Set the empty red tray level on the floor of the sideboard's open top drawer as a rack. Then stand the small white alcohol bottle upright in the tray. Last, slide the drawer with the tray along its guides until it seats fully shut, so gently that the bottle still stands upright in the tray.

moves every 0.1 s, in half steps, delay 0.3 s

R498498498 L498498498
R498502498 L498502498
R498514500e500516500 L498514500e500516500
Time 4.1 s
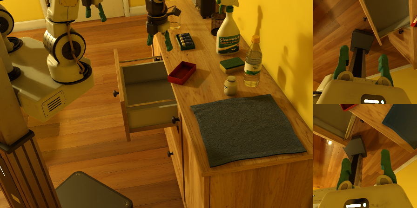C538 R493664541500600500580500440072e438566509 L430659599500600500580500440072e371568565

R498530500e500534500 L498530500e500534500
R498542500e500544500 L498544500e500546500
R498550498e505546503 L498552498e503546504
R498552498e505546503 L498552498e505546503
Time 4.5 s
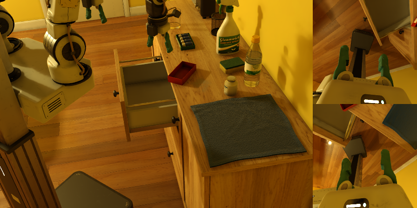C538 R493666541500600500580500440072e438567509 L430661599500600500580500440072e371569565

R498546498e502544502 L498546498e502544500
R498540498e500542500 L498540498e500542500
R498540498e500542500 L496540499e500542500
R498540500e500542500 L496540501e500542500
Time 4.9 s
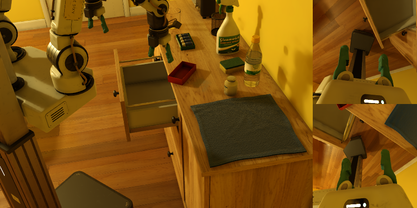C538 R493677541500600500580500440072e439577510 L430672599500600500580500440072e372578566

R498538500e500542500 L498538500e500542500
R498536500e498542498 L498538498e498542500
R498528498e493540497 L498530498e495540497
R498516498e493528497 L498516498e495528497
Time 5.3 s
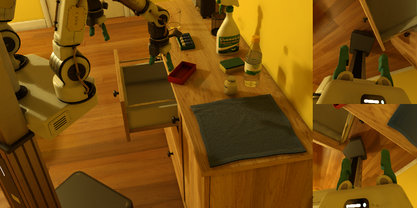C538 R493686541500600500580500440072e439586510 L430681599500600500580500440072e372587566

hold
hold
L498500500
hold
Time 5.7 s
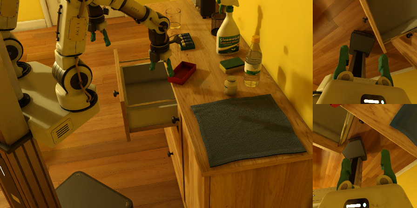C538 R493691541500600500580500440072e438593509 L430686599500600500580500440072e371595565

hold
R500502512502500498496 L498508500504504497497
R503508530502498498487 L496518503507508495490
R512514557504496497500 L495536507512512490500
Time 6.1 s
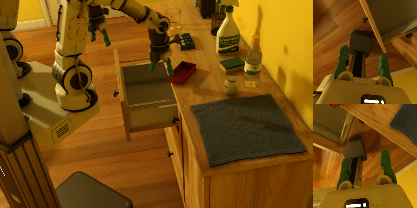C538 R493691541500600500580500440072e438593509 L430686599500600500580500440072e371595565

R518520578506494497476 L496548511518518485483
R521526592507494495500 L496556511519522482500
R521528596509494494467 L496558511519522480492
R520528598509494494500 L494558511518522478500
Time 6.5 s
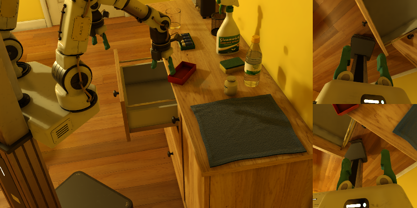C538 R495693549501600502581500442072e441595512 L430692600505600506576500435055e371595565

R519530596509494494482 L496558511518522476493
R521534592509494492500 L496558511518522476500
R519536582507496495500 L496558511518522476492
R513532563505496495500 L496558511516524477500
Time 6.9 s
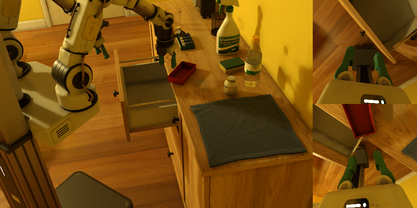C538 R500700569504600507584500445035e449601522 L429704603521596517564500423042e373596567

R507522539 L496558509514524475493
R501510518504498497500 L496556509514522475500
R499502504 L495556507513522473492
L496556509511524474500
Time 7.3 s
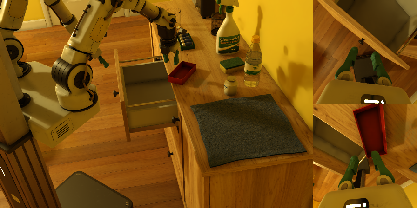C538 R504707585507599510585500448030e455610532 L429717606539589523551500414027e379600572

L496558509511524474493
L496558509510522474500
L496558509507522472491
L496556509507522472500
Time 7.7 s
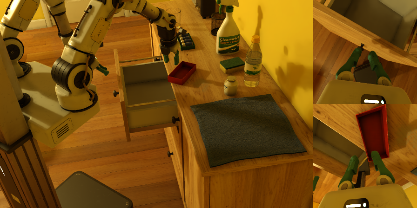C538 R504708586507599512586500448030e456611533 L429729607559578522536500407012e386610584

L493550507506520475500
L495540505505516481500
L496526503504510487500
L498512500501504492500
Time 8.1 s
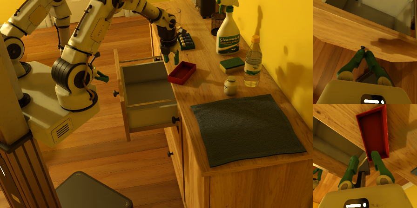C538 R504708586507599512586500448030e456611533 L428741609575564516520500402000e391627597

hold
L498500500500500500500
hold
hold
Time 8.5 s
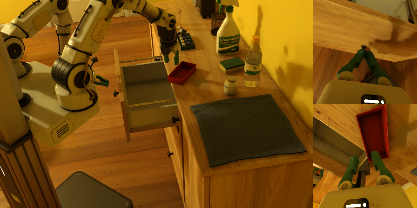C538 R504708586507599512586500448030e456611533 L428746610581557512514500401000e391638603

hold
hold
R497496496 L498496498
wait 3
R503506504
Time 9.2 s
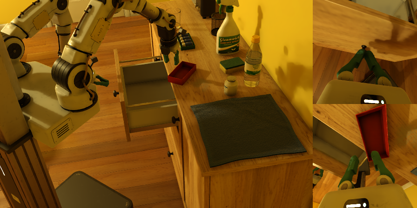C538 R504707586507599512586500448030e456611533 L428746610581557512514500401000e391638603

R506516509500502500500
R511532518
R514544524
R512550520
R507548515502502500500
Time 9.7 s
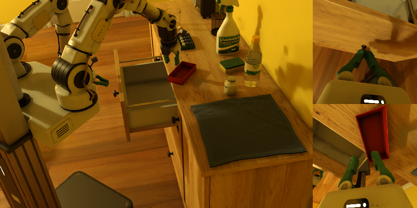C538 R505709587507599512585500448030e457612534 L428746610581557512514500401000e391638603

R503538508
R500526502
R498512500
hold
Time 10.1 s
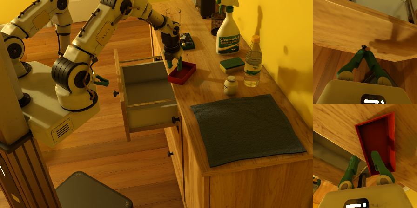C538 R507719591507599512585500447030e461620539 L428746610581557512514500401000e391638603

hold
R500498498500500498470
hold
R498498498500500500500
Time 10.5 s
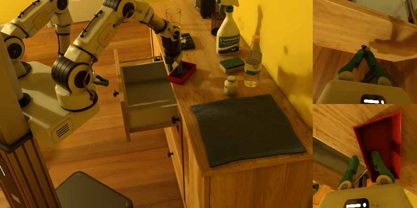C538 R508723592507599512585500447030e462623540 L428746610581557512514500401000e391638603

hold
hold
hold
R500496498
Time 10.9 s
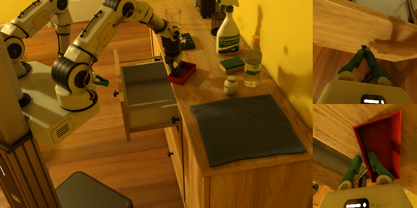C538 R508723592508599512585500447002e462623540 L428746610581557512514500401000e391638603

R500488498
R500476498
R498460500
R498450498
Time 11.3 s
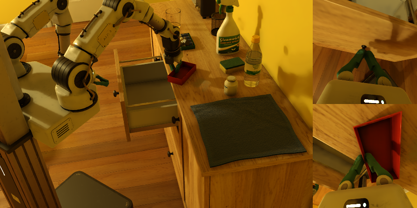C538 R508723592507599512585500447000e462622540 L428746610581557512514500401000e391638603

R498454500
R500466498
hold
R500494498
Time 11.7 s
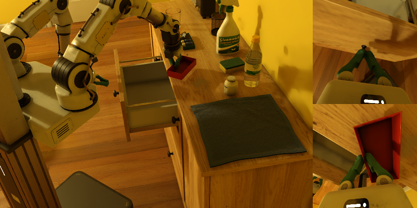C538 R508715592508599512585500447000e460619538 L428746610581557512514500401000e391638603

R498498500
hold
hold
R487498504500494500500
R470498516500488500500
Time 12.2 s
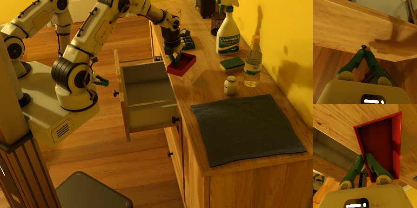C538 R508712592507599512585500447000e459617537 L428746610581557512514500401000e391638603

R446496530500480500500
R424498542500472500500
R410498551500466500500
R406498554500464500500
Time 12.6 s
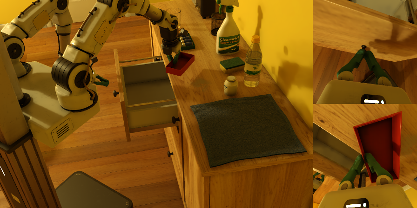C538 R505712593507599512587500450000e458616538 L428746610581557512514500401000e391638603

R406504554500464500500
R410514551500464500500
R415534548500464502500
R426558542500466502500
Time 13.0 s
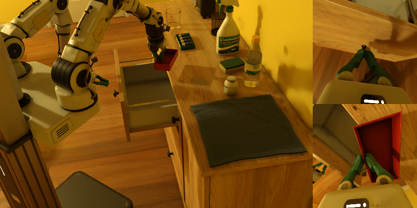C538 R488712603504599513596500472000e453615541 L428746610581557512514500401000e391638603

R448582530502472500500
R468596516502480500500
R485604505502486500500
R496608499502490500500
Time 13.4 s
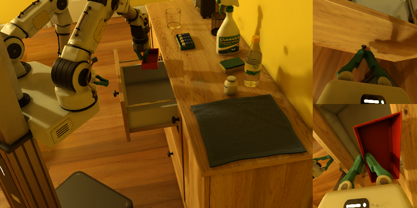C538 R470719614500599513600500497000e449620548 L428746610581557512514500401000e391638603

R501608496500490500500
R501608496500490500500
R501608496
R501608496502498498500
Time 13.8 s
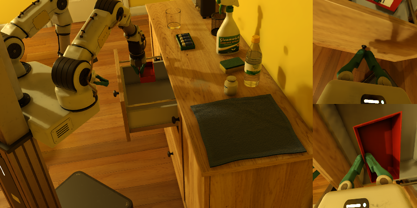C538 R466740616499599514600500509000e451634555 L428746610581557512514500401000e391638603

R501596496
R501584496
R503560495502500500500
R503538495
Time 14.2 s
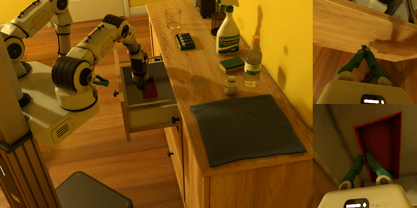C538 R466763616498599513599501514000e453653559 L428746610581557512514500401000e391638603

R502524498
R500518498
R500510498
hold
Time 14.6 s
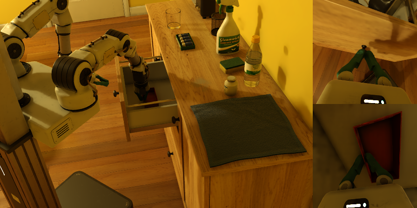C538 R466777616498599514599500514000e452666559 L428746610581557512514500401000e391638603

hold
R500498500
L500498498
hold
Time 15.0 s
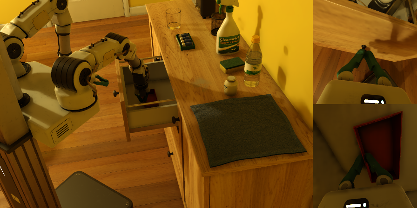C538 R466779616498599514599500514000e452669559 L428746610581557512514500401000e391638603

hold
R499498496500500500524
hold
hold
hold
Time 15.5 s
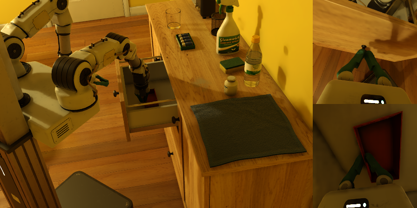C538 R466779616498599514599500514000e452669559 L428746610581557512514500401000e391638603

hold
hold
hold
R500488498
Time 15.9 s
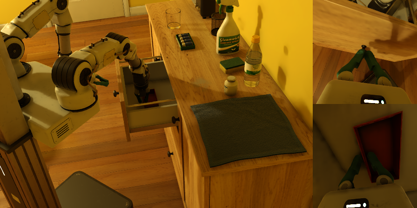C538 R466779616498599514599500514026e452669559 L428746610581557512514500401000e391638603

R500472498
R502442498
R500412498500500500510
R500394498
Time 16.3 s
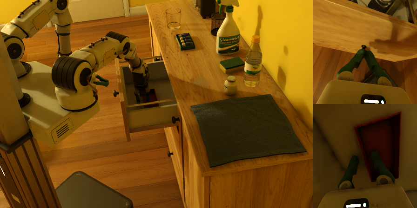C538 R466778616498599514599500514030e452668559 L428746610581557512514500401000e391638603

R500388500500500500517
R500386500
R500388498498500500508
R500388498
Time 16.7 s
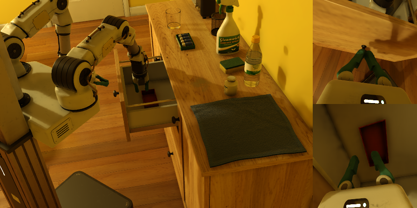C538 R466760616498599514599500514036e453652559 L428746610581557512514500401000e391638603

R500388498498500502507
R505388495500502502500
R512388488500504500511
R524394477500506500500
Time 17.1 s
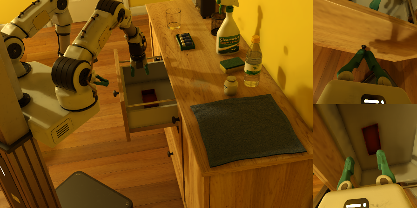C538 R466736616499599514599499514058e452633554 L428746610581557512514500401000e391638603

R537402467502510502500
R553418454504514501500
R565434444506516501500
R576454436506518501500
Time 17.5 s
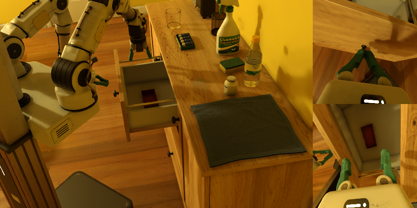C538 R470714613499599515599499511072e450618546 L428746610581557512514500401000e391638603

R581470431506520501500
R583484428508522501500
R584492426508522501500
R584496426508522499500
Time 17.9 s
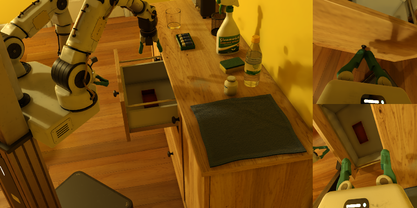C538 R484702601501598520600500498072e452609534 L428746610581557512514500401000e391638603

R584498426508522499500
R583498428508522499500
R583498428508522497500
R583498428508522497500
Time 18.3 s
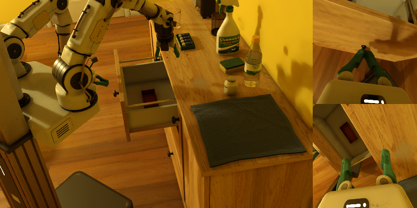C538 R502701586504597526598500482072e456606525 L428746610581557512514500401000e391638603

R582498426508522497500
R584498426508522497500
R585498428507522495500
R585498428507522495500
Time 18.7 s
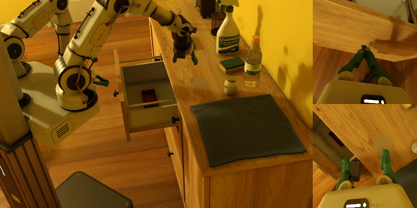C538 R520701571510595530594500467072e462607517 L428746610581557512514500401000e391638603

R582498426507522495500
R580498427505522495500
R577498431505520495500
R561496446505516495500
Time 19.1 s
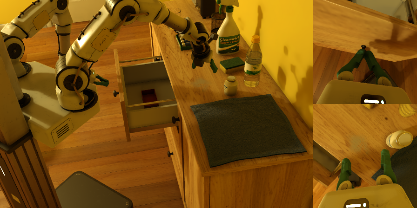C538 R538701556518593533588500452072e468610511 L428746610581557512514500401000e391638603

R542496464504512497500
R521496482502506498500
hold
hold
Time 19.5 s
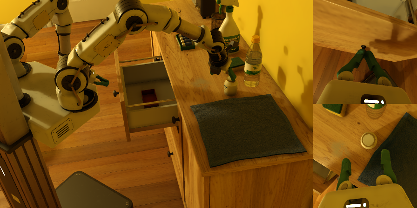C538 R553701543524591534581500441072e474616506 L428746610581557512514500401000e391638603

hold
hold
hold
R496498501
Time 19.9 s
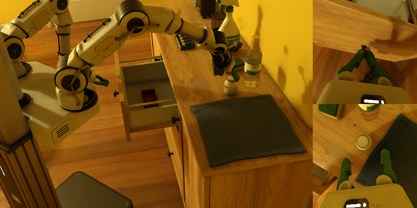C538 R555701542525591534580500440072e475617505 L428746610581557512514500401000e391638603

hold
R496496501
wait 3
R503504508
R509512517
R520526531
R527540540
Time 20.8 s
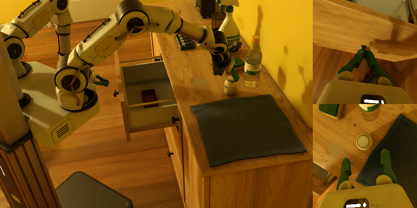C538 R555700542525591534580500440072e475617505 L428746610581557512514500401000e391638603

R525550536
R517550525
R508542513
R503528506
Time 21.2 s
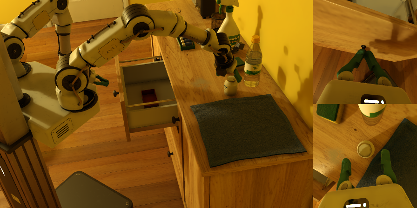C538 R559706548525591534580500440072e479624509 L428746610581557512514500401000e391638603

R498512502
hold
hold
R498498498500500500474
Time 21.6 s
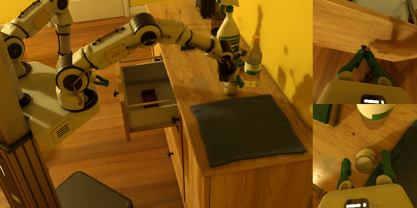C538 R562715551525591534580500440072e483632511 L428746610581557512514500401000e391638603

hold
hold
hold
R498496500
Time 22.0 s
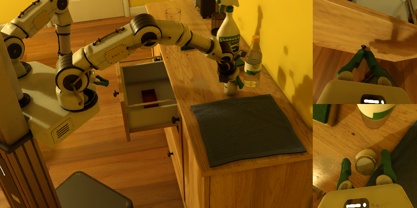C538 R562716552525591534580500440072e483632511 L428746610581557512514500401000e391638603

hold
hold
R496488499500500498495
R496474499
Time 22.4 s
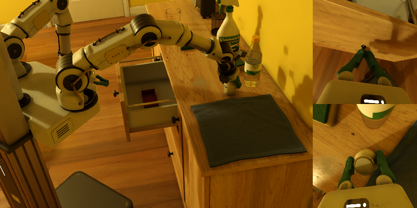C538 R562716552525591534580500440050e483632511 L428746610581557512514500401000e391638603

R498456500
R498446500
R498452498
R498468498
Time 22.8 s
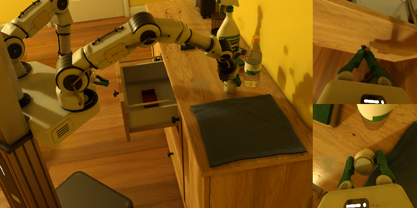C538 R562713552526591534580500440049e482631511 L428746610581557512514500401000e391638603

R498484498
R498492500
hold
hold
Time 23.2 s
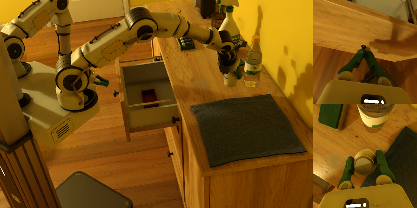C538 R562705552526591534580500440049e480626511 L428746610581557512514500401000e391638603

hold
R485496509
R471496519500496500500
R448496538500492500500
R430496551500488500500
R416496562500486502500
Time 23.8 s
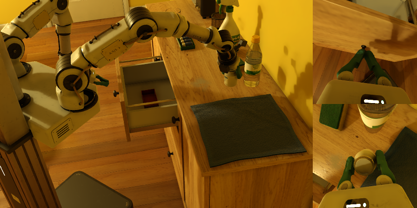C538 R561705552526591534580500440049e480626511 L428746610581557512514500401000e391638603

R412496565500484502500
R410498567500484502500
R411498569500484500500
R409498569500484500500
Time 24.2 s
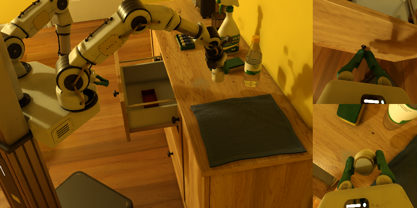C538 R548705562523591536584499446049e475619514 L428746610581557512514500401000e391638603

R410496567500484500500
R410496567500484500500
R410496567500484502500
R412498565500486502500
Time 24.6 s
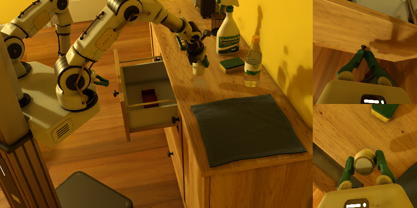C538 R530705576519591538590500456049e468613518 L428746610581557512514500401000e391638603

R412498565500486500500
R412498567500484500500
R410498567500484500500
R412506565500486500500
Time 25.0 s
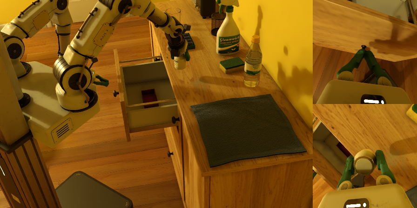C538 R511705590514591540594500466049e462610524 L428746610581557512514500401000e391638603

R414518564502486500500
R421536559502486500500
R428554552500486500500
R442574541500490500500
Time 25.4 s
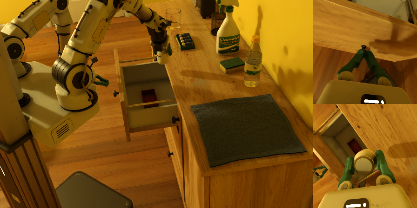C538 R493706604510591541597500477049e455609531 L428746610581557512514500401000e391638603

R459588530502494500500
R475600517502496500500
R487604506
R496606499500498500500
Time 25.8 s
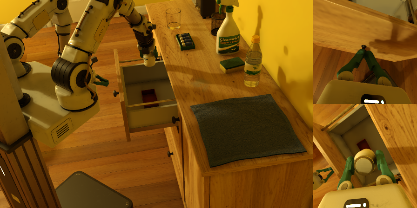C538 R478717616506591541599500486049e453616542 L428746610581557512514500401000e391638603

R499606496
R501604494
R501594496
R501572496
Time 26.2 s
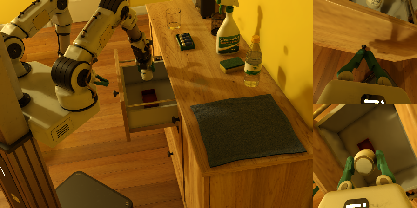C538 R474738619505591542599500488049e456631550 L428746610581557512514500401000e391638603

R501544496
R501518496
hold
hold
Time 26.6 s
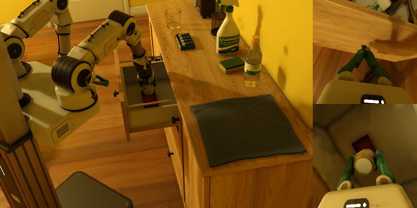C538 R474758619505591542599500489049e459647554 L428746610581557512514500401000e391638603

hold
R500498498
R502500498
R501500496
hold
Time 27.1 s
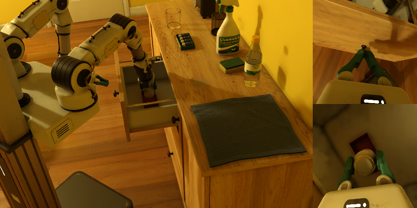C538 R475761619505591542599500488049e460649555 L428746610581557512514500401000e391638603

hold
hold
R500506498
R500516498
R500528498
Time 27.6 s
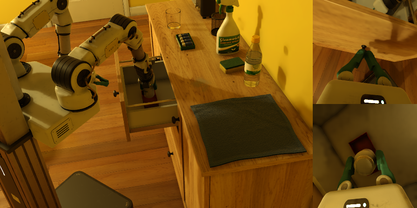C538 R475761618505591542599500488049e460649554 L428746610581557512514500401000e391638603

R500536500
R500534498
R500524498
R500516498
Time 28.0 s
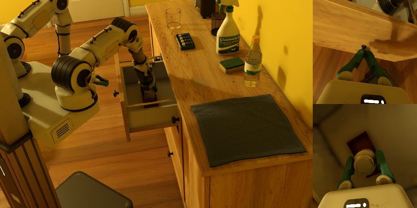C538 R475766618505591542599500488049e460653555 L428746610581557512514500401000e391638603

R500512498
R500506498
hold
hold
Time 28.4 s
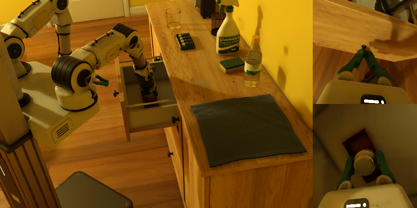C538 R475771618505591542599500488049e460659555 L428746610581557512514500401000e391638603

R500498498
hold
hold
hold
R500498500500500500517
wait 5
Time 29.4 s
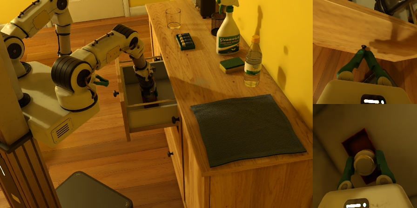C538 R475772619505591542599500488049e461660555 L428746610581557512514500401000e391638603

R498492498
R497480496
R499458496500500500506
R500426498
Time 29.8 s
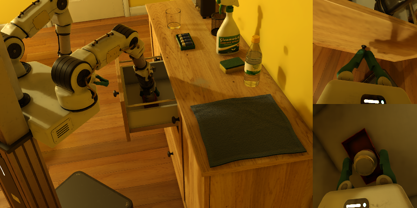C538 R475772619505591542599500488066e460660555 L428746610581557512514500401000e391638603

R500402500
R500392500
R500390500
R500390500
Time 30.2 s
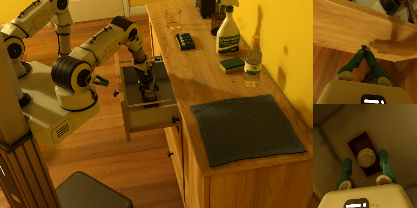C538 R475761618505591542599500488066e460651554 L428746610581557512514500401000e391638603

R500390500
R500388500
R504388497
R509390492
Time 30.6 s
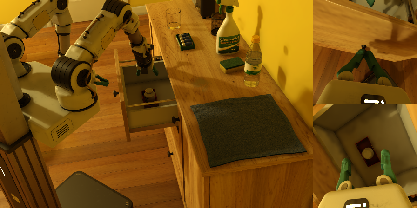C538 R475738618505591542599500488072e458632550 L428746610581557512514500401000e391638603

R518392487500500500500
R525394479
R530398474
R537404471
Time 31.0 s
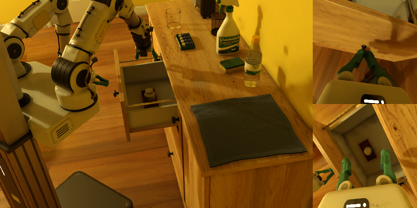C538 R477715617505591542599500488072e453617542 L428746610581557512514500401000e391638603

R537416471
R531438478
R518462487
R507482495
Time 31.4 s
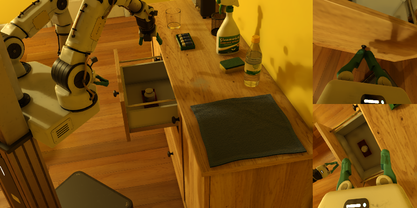C538 R483695612506591542599500488072e451607532 L428746610581557512514500401000e391638603

hold
R500498498
hold
hold
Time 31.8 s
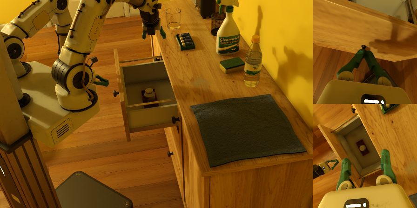C538 R487689609505591542599500488072e450604527 L428746610581557512514500401000e391638603

L504498499
L513498502
L527498503
L539498503
L541498503
L535498504
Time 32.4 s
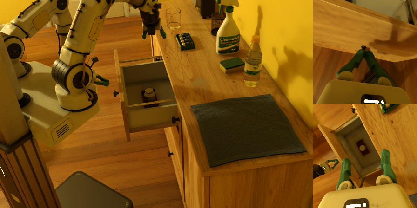C538 R487689609505591542599500488072e451604527 L429746610581557512514500401000e391638603

L533498504
L533498504
L548498506
L573498509
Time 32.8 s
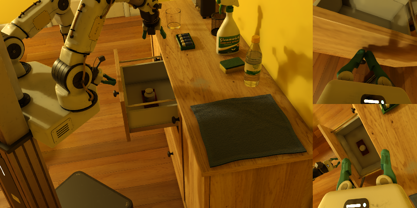C538 R487689609505591542599500488072e451604527 L437746611581557512514500401000e393638601

R504502499 L585498511
L587496511
L587496511
L589494510
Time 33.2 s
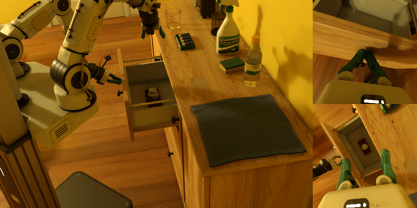C538 R486688609506591542599499488072e451604528 L445746612581558512514500401000e395639600

R502498498 L587494511
L587494511
L587494511
L587494511
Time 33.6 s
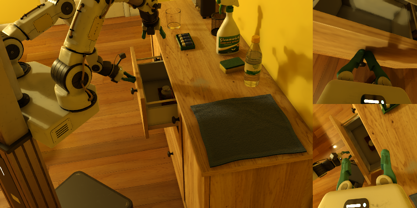C538 R487688609505591542599499488072e451604528 L461747615580558512514500401000e399642597

L585494509
L581494510
L570492508
L558492506
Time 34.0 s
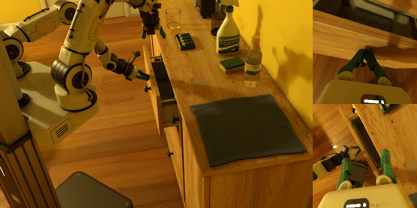C538 R487688609505591542599499488072e451604527 L478747617580558512514500401000e403648595

L545492504
L535494502
L529494501
L527494501
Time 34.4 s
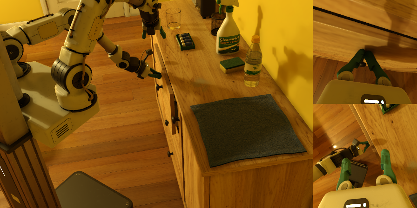C538 R487688609505591542599500488072e451604527 L491747619580558512514500401000e405655594

L525494502
L523492502
hold
L512492500
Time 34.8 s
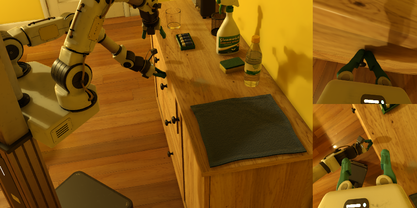C538 R487688609505591542599500488072e451604527 L496747620580558512514500401000e405659593

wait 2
L500494498
L483492495502500498512
L451490488
L421484488500500498540
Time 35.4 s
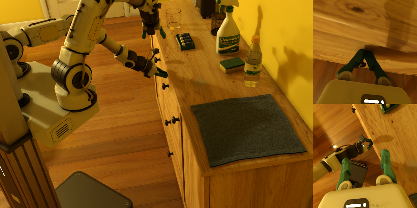C538 R487688609505591542599500488072e451604527 L498747620580558512514500401000e405661593

L408474488500500498540
R498498498 L415472489500500500540
L435478491500502500540
L458484493500502500538
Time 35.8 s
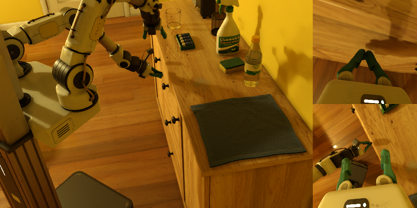C538 R487689609505591542599500488072e451604527 L489745618581557512514500401000e404651594

R498498500 L477490496
hold
L498498500500500500500
hold
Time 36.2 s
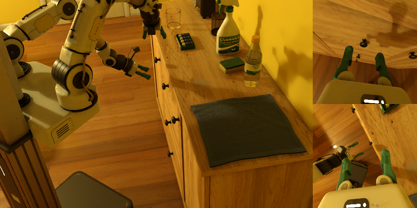C538 R487689609505591542599500488072e451604527 L476740617581557512514500401063e401641595

hold
hold
hold
hold
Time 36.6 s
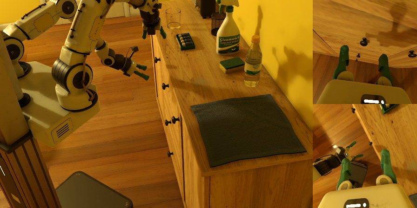C538 R487689609505591542599500488072e450604527 L475740617581557512514500401072e400640595

hold
hold
hold
hold
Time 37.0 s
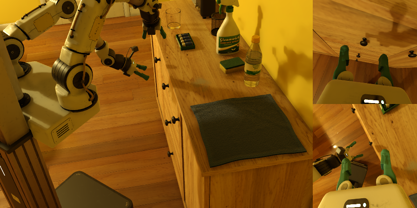C538 R487689609505591542599500488072e450604527 L475740617581557512514500401072e400640595

done
